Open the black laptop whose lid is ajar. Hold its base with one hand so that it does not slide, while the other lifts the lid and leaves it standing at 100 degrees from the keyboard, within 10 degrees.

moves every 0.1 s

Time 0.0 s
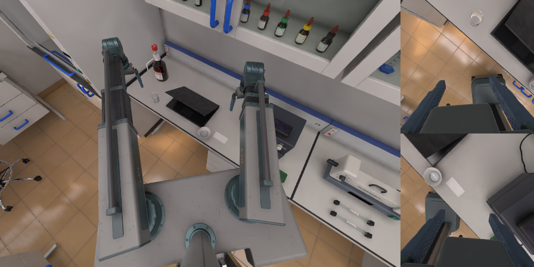C563 R548672375500600500598500518080e546609349 L402672409500600499598500518080e410609386

R500499499 L500498499
R497499501501500500500 L501498499501501500500
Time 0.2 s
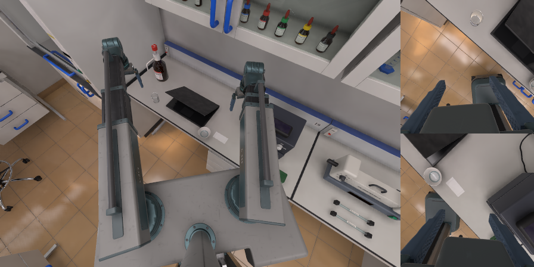C563 R548672375500600500598500518080e546609349 L402672409500600499598500518080e410609386

R491499505503500500493 L501498500502501500493
R481498511505500501500 L503498500505502501500
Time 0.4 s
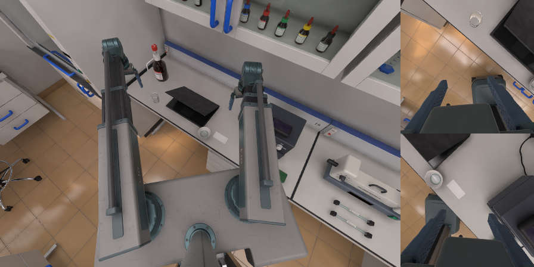C563 R546672376500600502598499518076e544609349 L403672410500600501599500517073e410609385

R470498517508500502484 L505498501507505501488
R462497521510499502500 L507497502509506501500
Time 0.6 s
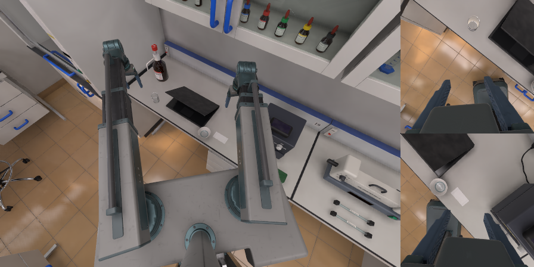C563 R537672381499600509598500518060e540609349 L404672410499600508599500512061e412609382

R457495523512499502488 L509496503511507501487
R454494524513500502500 L511495503512507501500
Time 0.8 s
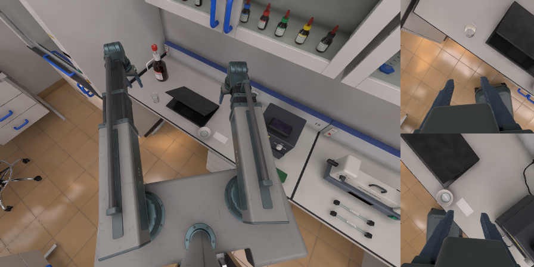C563 R528671386497598518598499519048e533609349 L406672411499599516600500507048e414609378

R453492522514500503486 L512493503512507501487
R453490521514500503500 L514492503512507500500
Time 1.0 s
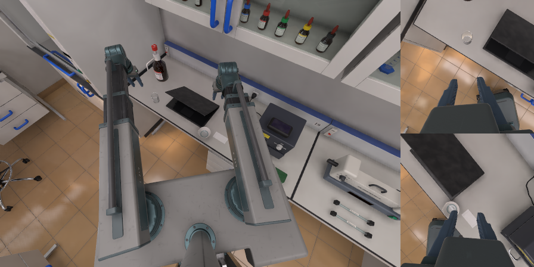C563 R517670391495596528598499518034e526609348 L409670412500597525600500502035e416609374

R453489519514499503485 L516491503512508500485
R453487518514499503500 L517489502513508500500
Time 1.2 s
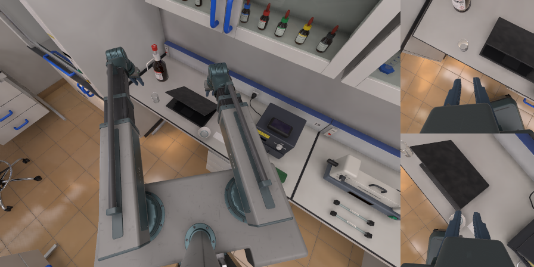C563 R507667396493592538598499519020e519609347 L412669413501594534600500496020e418609369

R453485516515500503486 L519488502513508499486
R452482514516500504500 L521486501514508498500
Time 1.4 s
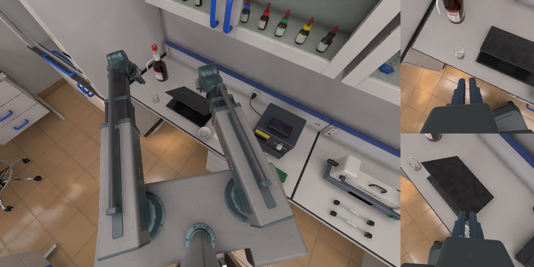C563 R498665398492589545598499519006e511609345 L416667414504591540600500491007e420609364

R452480512516499504493 L522484501514508498493
R453478510516499503500 L524482500515508498500
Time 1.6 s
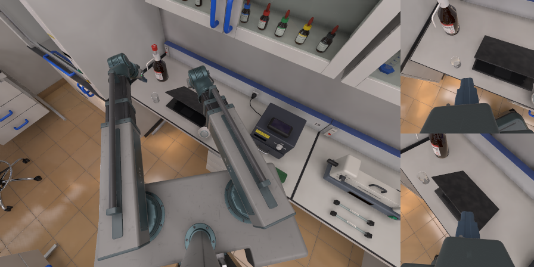C563 R485660402489581558598499519000e504609343 L422663414509585552599500484000e423609359

R455476507517499503500 L525480500515508497500
R457473505517499504500 L527479498515509496500
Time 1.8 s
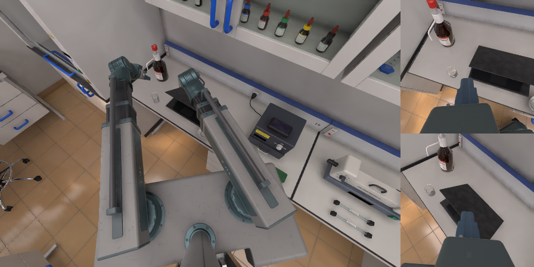C563 R475655403487573568598499520000e497609339 L427659414514579560597500477000e425609354

R460471503517499504500 L527477497514509496500
R464471502516499504500 L527477497514508496500
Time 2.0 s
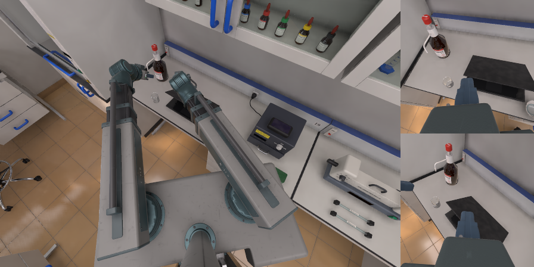C563 R466649404485563576598500520000e492609336 L433654414521571567596500471000e426609349

R468471500515500503500 L526477496513507496500
R477476499512500503500 L520480496511506496500
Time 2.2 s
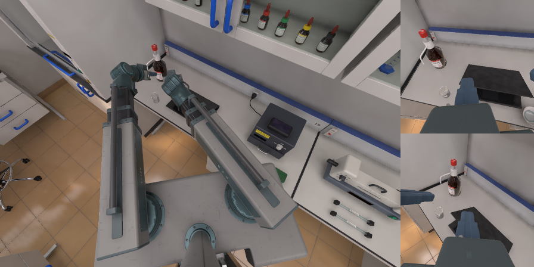C563 R460644404483554582598500520000e487609333 L438650413526564572594500466000e428609345

R486483498508499502500 L513486496507504497500
R494490499505499501500 L507492498504502499500
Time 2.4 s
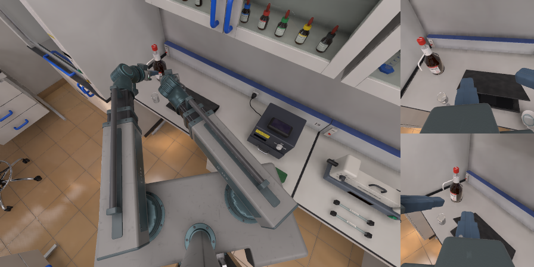C563 R457641404482550585598500521000e485609331 L441648413529561574593500464000e429609343

L504496499
R500498499
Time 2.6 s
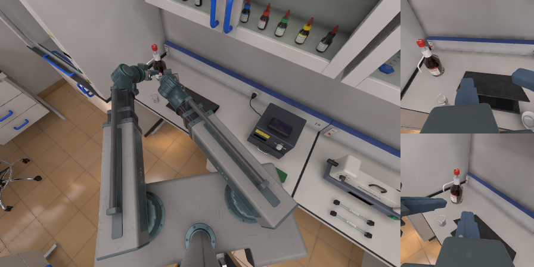C563 R457640404482549585598500521000e484609331 L441647413529560575593500464000e429609342

hold
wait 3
R502499498 L501498498
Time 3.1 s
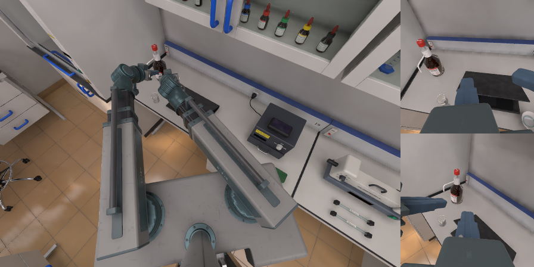C563 R457640404482549585598500521000e484609331 L441647413529560574593500464000e429609342

hold
hold
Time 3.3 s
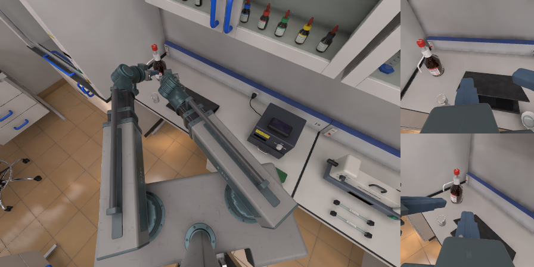C563 R457640404482549585598500521000e485609330 L441647413529560575593500464000e429609342

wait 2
R501500499 L501501499
R501504499e499505500 L501504499e499505500
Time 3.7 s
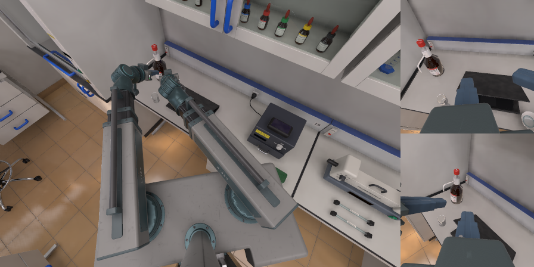C563 R457640404482549585598500521000e485609330 L441647413529560575593500464000e429609342

R501508499e499509500 L500508499e499509500
R500511499e499512500 L500511499e499512500
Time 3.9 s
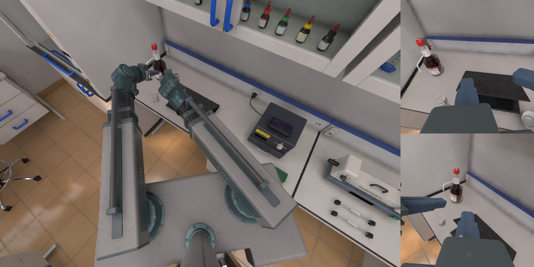C563 R457640404482549585598500521000e485609330 L441647413529560575593500464000e429609342

R500514499e499516500 L501514498e499516500
R501518499e499519500 L501517498e499519500
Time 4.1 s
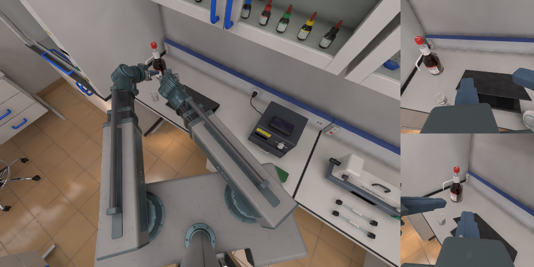C563 R457640404482549585598500521000e485609330 L441647413529560575593500464000e429609342

R501521499e499521500 L501521499e499521501
R501524499e499522501 L500524499e499522502
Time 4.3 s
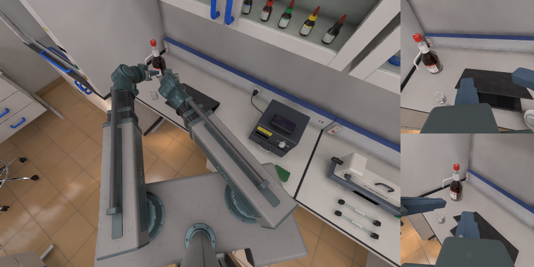C563 R457640404482549585598500521000e485611331 L441647413529560575593500464000e429611342

R500527499e498522502 L500527499e500522503
R500527499e498522502 L501527499e500522503
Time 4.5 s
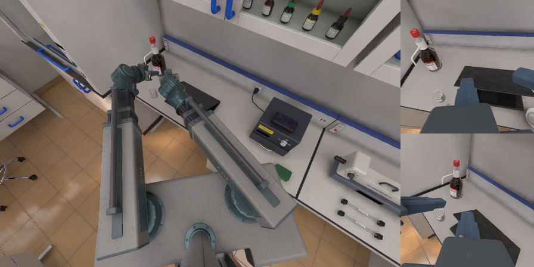C563 R457641404482550585598500521000e485609331 L441648413529561574593500464000e429609342

R501525499e499522501 L501525499e500522502
R501523498e500522500 L501523499e499522501
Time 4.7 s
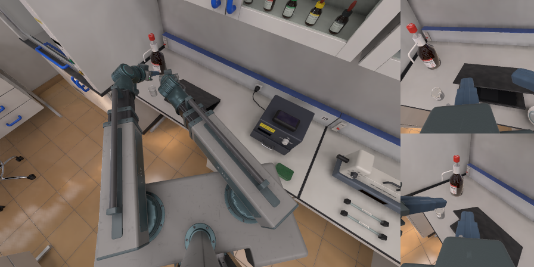C563 R457641404482551584598500521000e484609331 L441648413529562573593500464000e430609343

R501523498e499522500 L500523499e499522501
R500523499e499522500 L500523499502500499500e499522501
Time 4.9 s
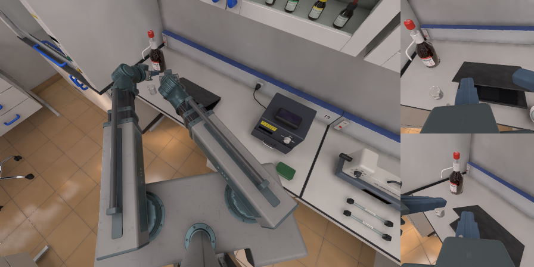C563 R457641404482551584598500521000e485609331 L441648413529561574593500464000e430609343

R500523499e499522501 L501523499e499522500
R501523499e499522500 L501523499e500522500
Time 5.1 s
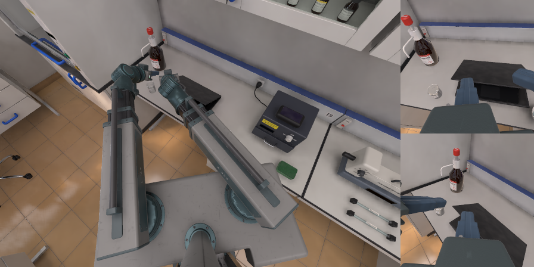C563 R457641404482550584598500521000e484609331 L441648413529561574593500464000e429609343

R501523499e499522500 L501523499e500522500
R501523499e499521501 L500523499e499521500
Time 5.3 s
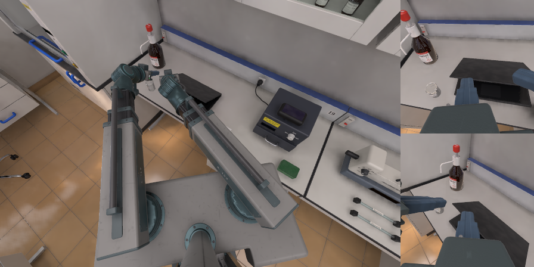C563 R457641404482550584598500521000e485609331 L441648413529561574593500464000e429609343

R500524499e499522501 L500524499e499522501
R500524499e499522501 L501524499e500522501
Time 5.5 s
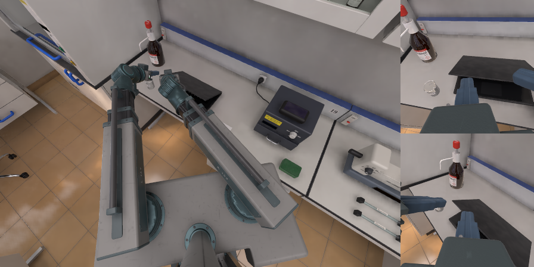C563 R457641404482551584598500521000e485609331 L441648413529561574593500464000e429609343

R500524499e499522501 L501524499e500522501
R501524499e499522500 L501524499e500522500
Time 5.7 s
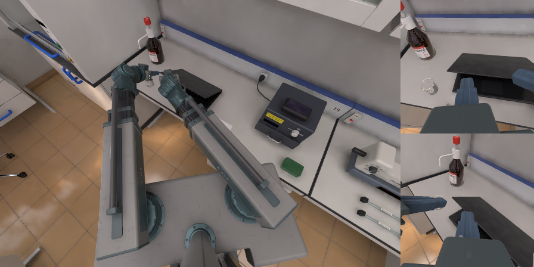C563 R457641404482551584598500521000e484609331 L441648413529562573593500464000e429609343

R501524499e499521500 L500524499e499521500
R501524499e499522500 L500524499e499522500
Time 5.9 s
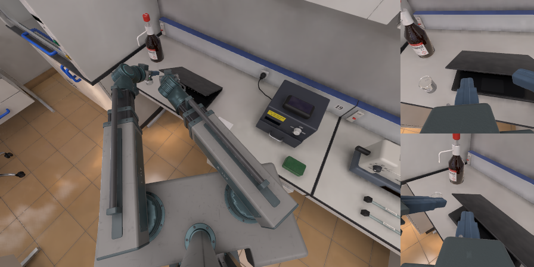C563 R457641404482551584598500521000e484609331 L441648413529562573593500464000e429609343

R501522499e499522500 L500522499e499522500
R500523499e499522500 L501524499e500522500
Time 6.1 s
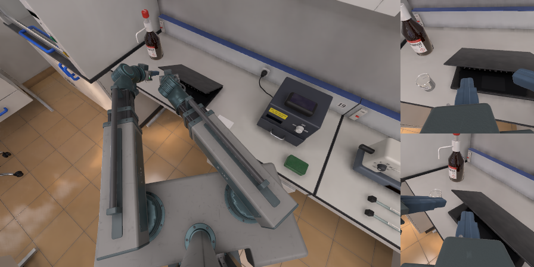C563 R457641404482551584598500521000e485609331 L441648413529561574593500464000e429609343

R500524499e499522501 L501524498e500522501
R500524499e499522500 L501523499e500522500
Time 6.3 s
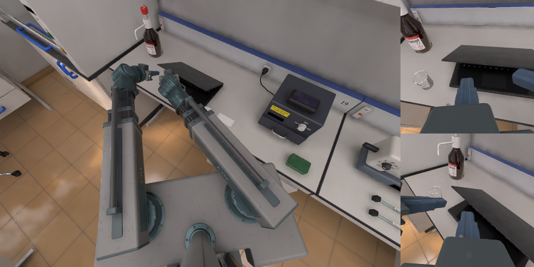C563 R457641404482551584598500521000e484609331 L441648413529562573593500464000e429609343

R501523499e499522500 L500522499e499522500
R501523499e499522500 L500523499e499522501
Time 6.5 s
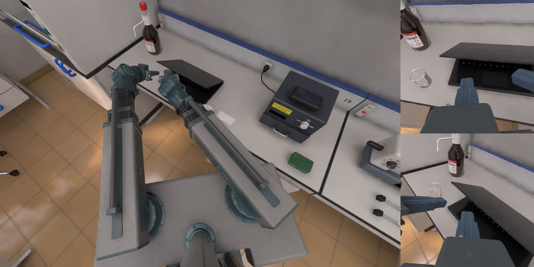C563 R457641404482551584598500521000e484609331 L441648413529561574593500464000e429609343

R501523499e499522500 L500524499e500522501
R500523499e499522500 L501524499e500522501
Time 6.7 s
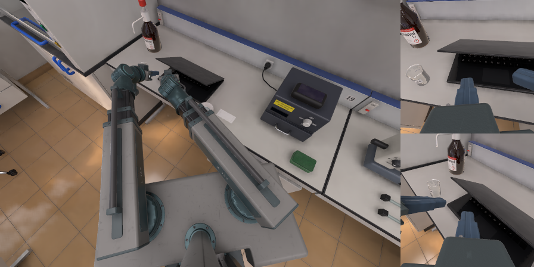C563 R457641404482551584598500521000e485609331 L441648413529561574593500464000e429609343

R500523499e499522500 L501523499e500522501
R500523499e499522500 L501523499e500522501
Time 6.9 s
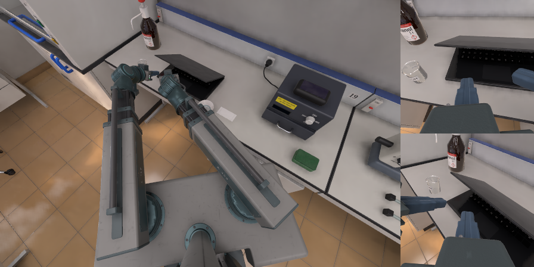C563 R457641404482550584598500521000e484609331 L441648413529561574593500464000e429609343

R501523499e499522500 L500523499e499522501
R501524499e499522500 L500524499e499522501
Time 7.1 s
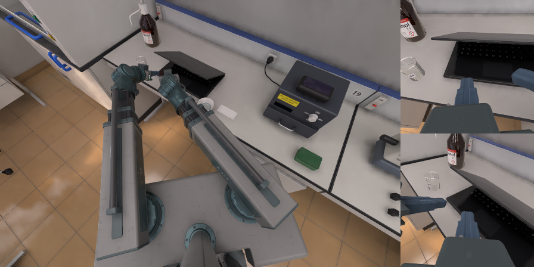C563 R457641404482550584598500521000e484609331 L441648413529561574593500464000e429609343

R501522499e499522500 L500522499e499522500
R500519499e499522499 L501519499e499522499
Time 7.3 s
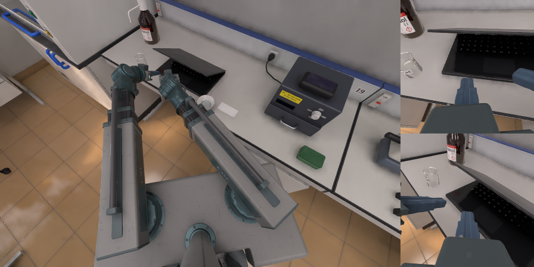C563 R457641404482550585598500521000e485609331 L441648413529561574593500464000e429609342

R500516499e499520499 L501516499e499520498
R500512499e499514499 L500512499e499514500
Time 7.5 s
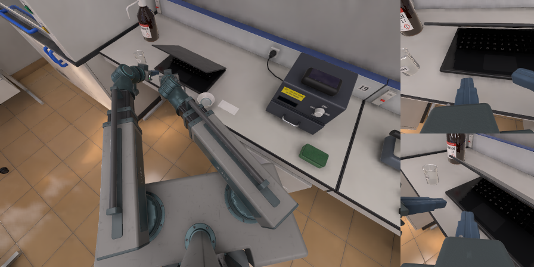C563 R457641404482549585598500521000e485610330 L441647413529560574593500464000e429610342

R501507499e499508500 L500506500e499508500
R501503499e499504500 L500502499e499504501
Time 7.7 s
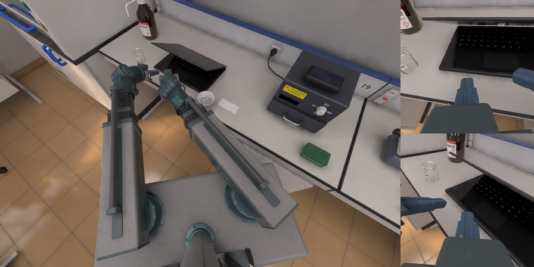C563 R457640404482549585598500521000e485609330 L441647413529560575593500464000e429609342

L501500499
hold
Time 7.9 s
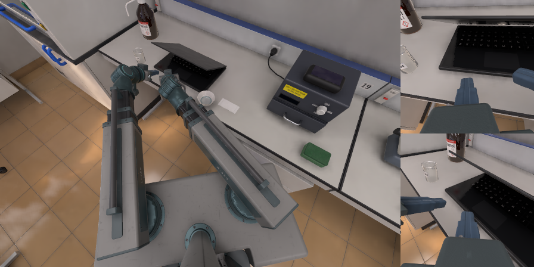C563 R457640404482549585598500521000e485609330 L441647413529560575593500464000e429609342

hold
hold
R501498501500501500500 L503499503500501500500
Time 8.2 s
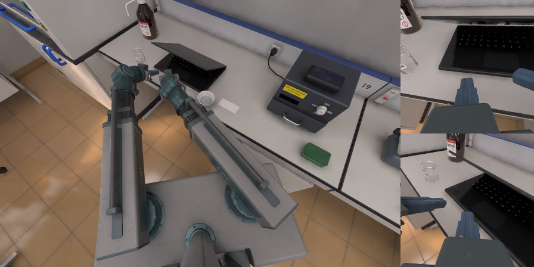C563 R457640404482549585598500521000e485609330 L441647413529560575593500464000e429609342

R503498504 L507500509499502500500
R506498508500502500500 L512502517498503501500
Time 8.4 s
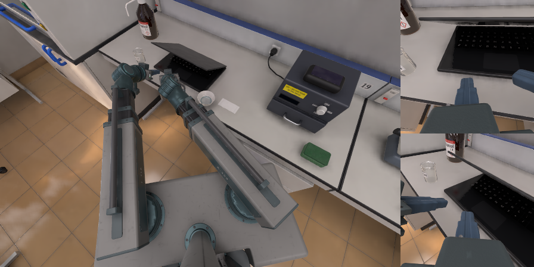C563 R458640405483549585598500520000e485609331 L443647415530560574593500462000e430609344

R510498512501503500500 L517504523497504501500
R513497516501503500500 L520506527496505502500
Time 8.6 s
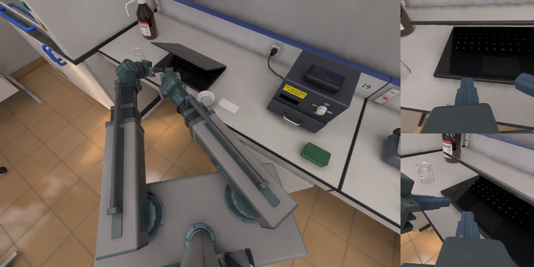C563 R460640408484549586598500518000e485609333 L446649420532562571591500459000e432609351

R515497519501504500500 L521507528495505502500
R517496523501505500500 L519510525494504503500
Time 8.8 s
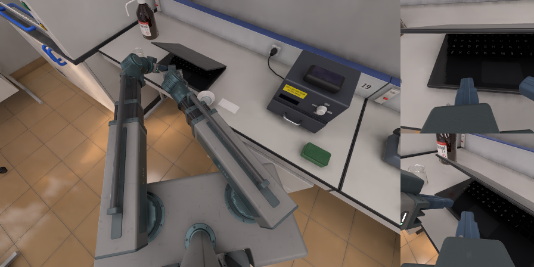C563 R463640412487548587599499515000e486609337 L450651426534565568590500456000e434609359

R518495525502505501500 L516513521492504504500
R516493521503504501500 L511514513491503505500
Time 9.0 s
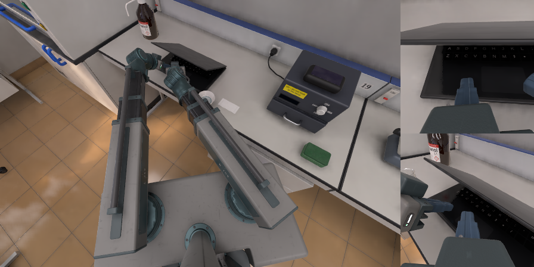C563 R466639416489547587599500513000e487609341 L453653430533569564589500454000e437609367

R512492516503503500500 L505514506491502505500
R507493508503502500500 L502510501493502504500
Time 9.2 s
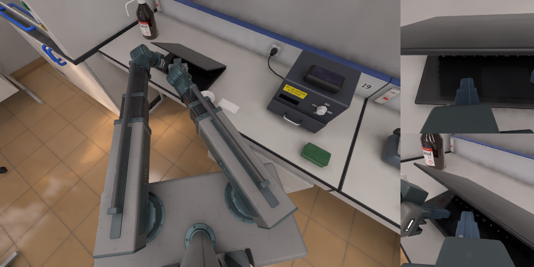C563 R469638422492545589600500509000e488609344 L455657433532576557588500452000e439609372

R503495503502501500500 L500505499496501502500
R501496500
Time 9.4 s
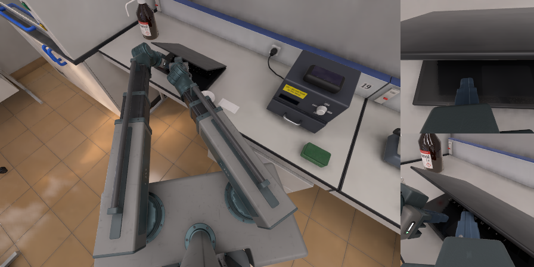C563 R470637423492544590600500509000e488609345 L455658433531578555587500451000e439609374

hold
hold
L500501498
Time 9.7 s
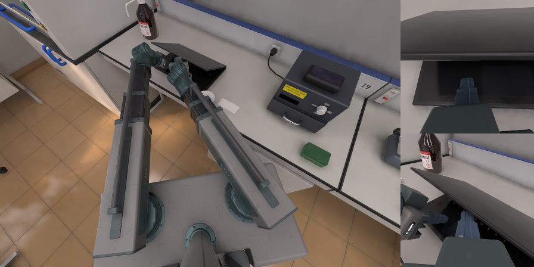C563 R470637423492543590600500509000e488609345 L455658433531578555587500451000e439609374

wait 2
R499499499
hold
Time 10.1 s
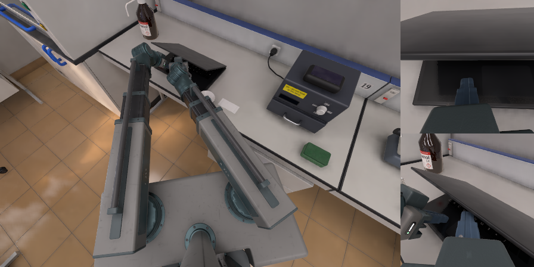C563 R470637423492543590600500509000e488609345 L455658433531578555587500451000e439609374

hold
R500499500
hold
R501497500501500500500 L500501498499500501500
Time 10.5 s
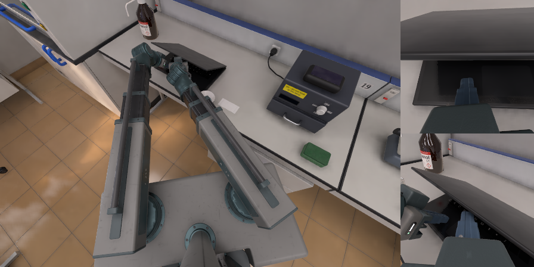C563 R469637423492543590600500509000e488609345 L455658433531578555587500451000e439609374

R501494501502500500500
R503489504505501501500
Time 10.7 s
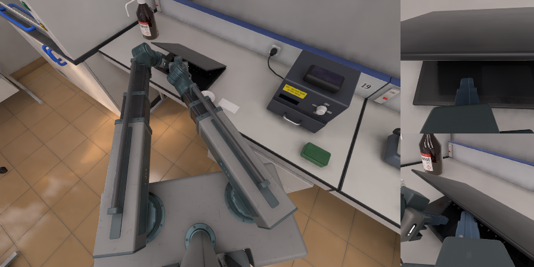C563 R470635423492541591600500508000e488609345 L455658433530578555587500452000e439609374

R506481508509501501500 L499502497
R510473513513501500500 L499502497498500501500
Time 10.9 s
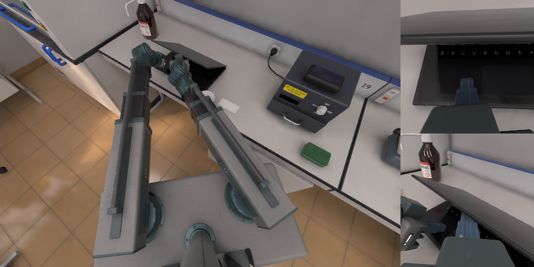C563 R471632425493536593600500508000e489609345 L455658433531577555587500452000e439609374

R513468516515502500500
R515466519516503500500
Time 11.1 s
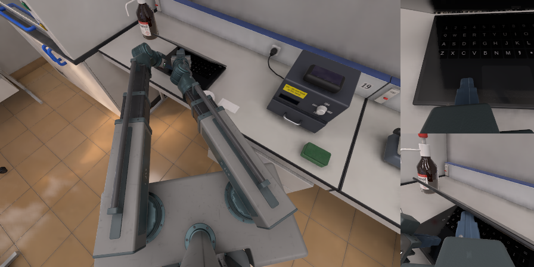C563 R474625429494524597600500506000e490609346 L455658433531577555588500452000e439609374

R516466521515504500500
R518467523514504500500 L499502496
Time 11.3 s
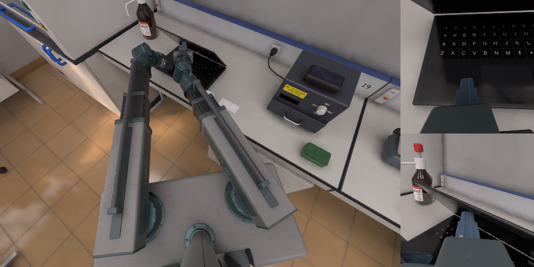C563 R477619434497515599600500503000e491609349 L455658433531577555588500452000e439609374

R519469524513504500500
R520472525512505499500 L498502496
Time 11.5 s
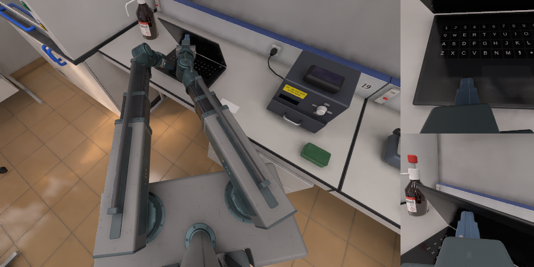C563 R481614439499507600600501501000e492609353 L455658433530578555588500452000e439609374

R521474525511505499500
R522476527510505499500
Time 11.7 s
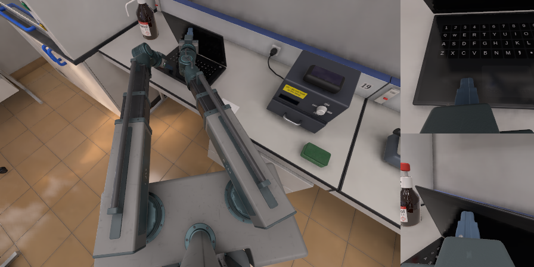C563 R485610445502500600600500498000e494609358 L455658433531578555588500452000e439609374

R523480528509505499500
R524483529508506499500
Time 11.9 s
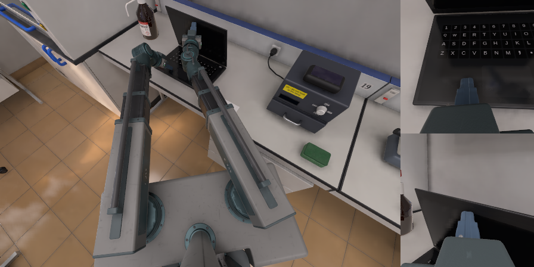C563 R489607451505496600600500495000e495609363 L455658433531578555588500452000e439609374

R524486530506506499500
R525489530505505499500
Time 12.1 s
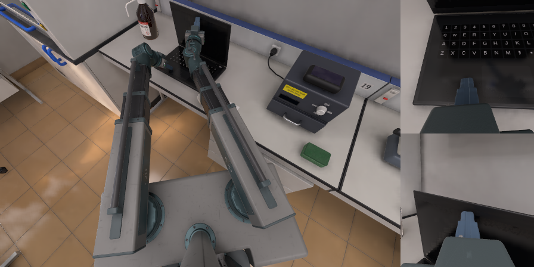C563 R492605455508493599600500492000e497609369 L455658433531578555588500452000e439609374

R524492530503505499500
R523494528502505499500 L498503496
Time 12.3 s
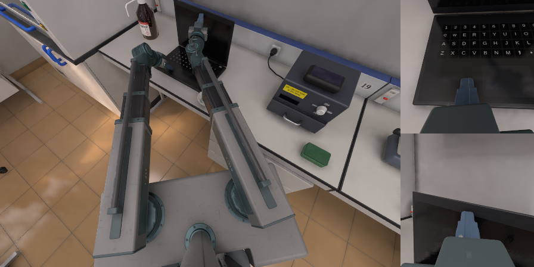C563 R497604463512492599599500488000e499609375 L455658433531578555588500452000e439609374

R520496524501505500500
R516497518
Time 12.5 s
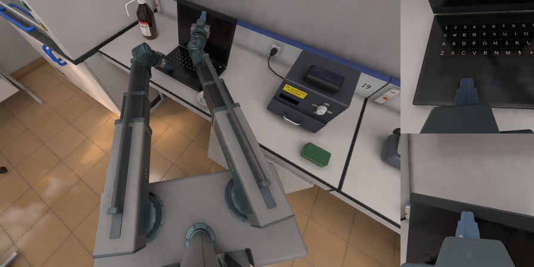C563 R500604467514491599599500486000e500609380 L455658433531578555588500452000e439609374

R512498513
R509497508501502499500
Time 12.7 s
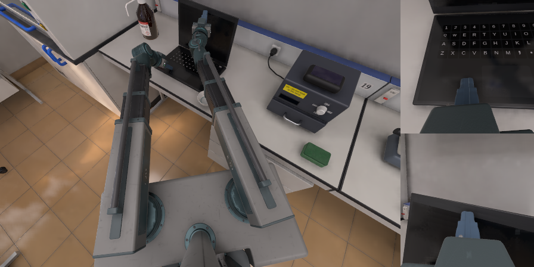C563 R501604469514492599599500486000e501609383 L455658433531578555588500452000e439609374

hold
hold
hold
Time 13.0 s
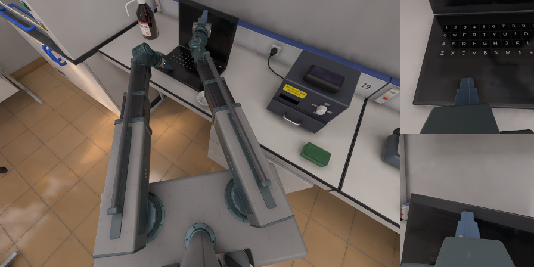C563 R502604469515491599599500485000e501609383 L455658433531578555588500452000e439609374

R502499497500501500500
R499502490499500500500 L499502497
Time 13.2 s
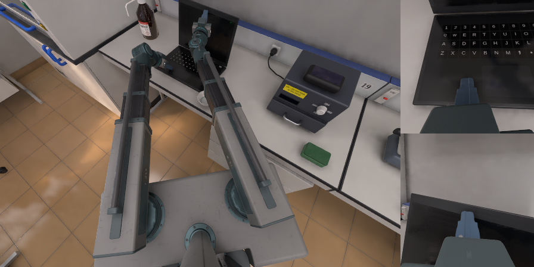C563 R502604469515492599599500485000e501609383 L455658433531578555588500452000e439609374

R493506477497498500500 L501496502502500499500
R485509467495497500511 L505489507506500496511
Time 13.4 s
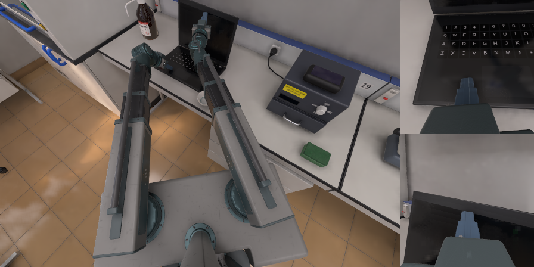C563 R500606464513494599599500487000e500609378 L455658433531577556588500452000e439609373

R484509463495497501500 L508479507511500494500
R487508465495497501536 L507472502514499492536
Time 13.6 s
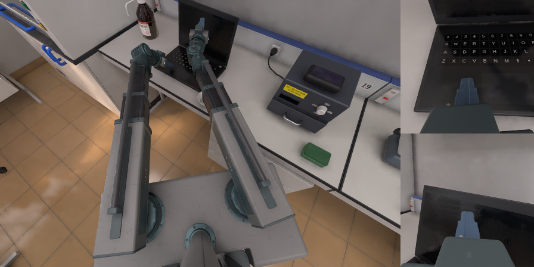C563 R497608456511497599599500489000e499609370 L457654435534571562588500452000e439609372

R489507468496497501500 L504468495516498491500
R490507470496497500540 L502466489516498491540
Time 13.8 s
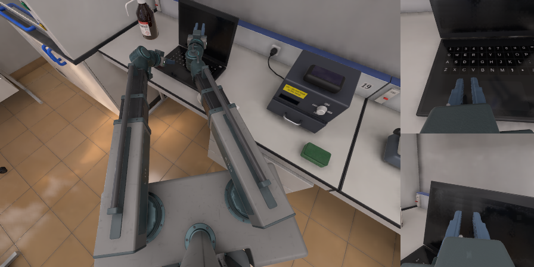C563 R495610449509501600600500491027e499609363 L458648435538561570588500453020e438609366

R490508468495496500540 L500464481516498492540
R490510464495496500538 L497465475516497492540
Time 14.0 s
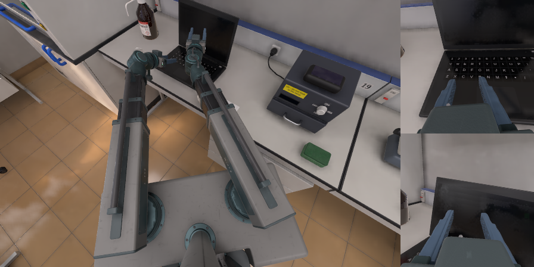C563 R492612443506504600600500494056e499609356 L458641431540549577589500454049e437609358

R490510460494496501500 L495472471512497494531
R490511460494496501500 L495483472507498497500
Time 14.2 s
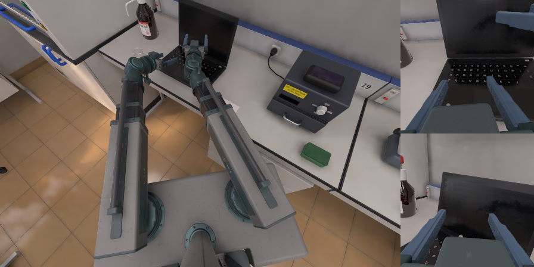C563 R491614436504507600600500496077e499609348 L457636427540542582590500456071e436609349

R493508469495497500500 L497491482503499499500
R497505481 L499496492
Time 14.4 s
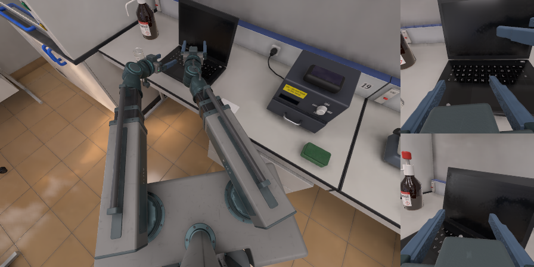C563 R489616428501511599600500499080e499609342 L456633421540538584590500457080e436609344

R499502491
hold
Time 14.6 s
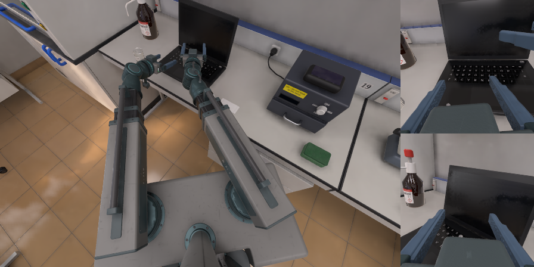C563 R488617425501512599600500499080e499609340 L456633420540537584590500457080e436609344

L500499499500500500500
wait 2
R500499499500499500500
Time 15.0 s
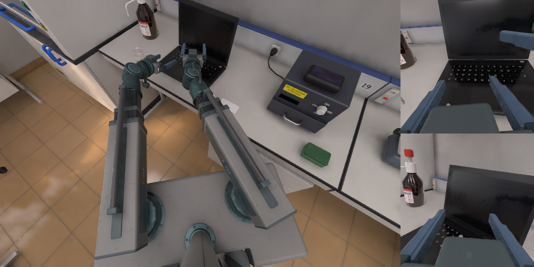C563 R488618425501513599600500499080e499609340 L456633420540537584590500457080e436609344

hold
R501498499500500500500 L501498499
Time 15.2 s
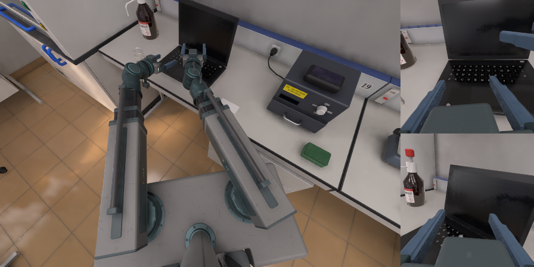C563 R488618425500513599600500500080e500609340 L456633420540537584590500457080e436609344

hold
hold
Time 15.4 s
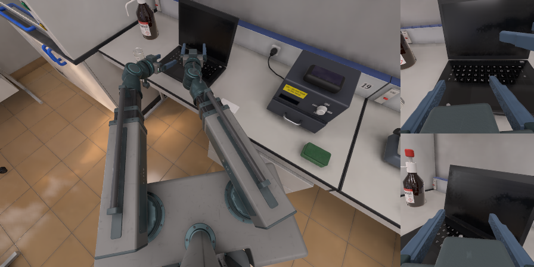C563 R488618425500513599600500500080e500609340 L456633420540537584590500457080e436609343

hold
hold
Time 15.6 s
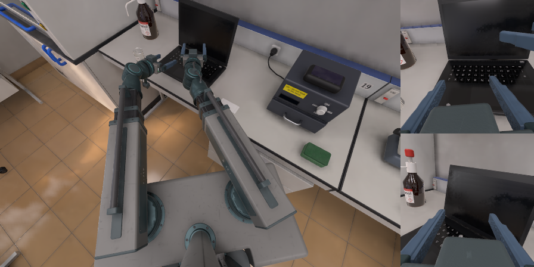C563 R488618425500513599600500500080e500609340 L456633420540537584590500457080e436609343

hold
hold
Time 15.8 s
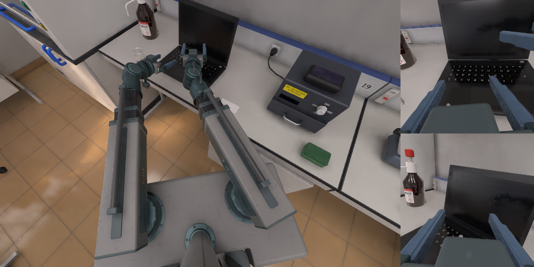C563 R488618425500513599600500500080e500609340 L456633420540537584590500457080e436609343

done
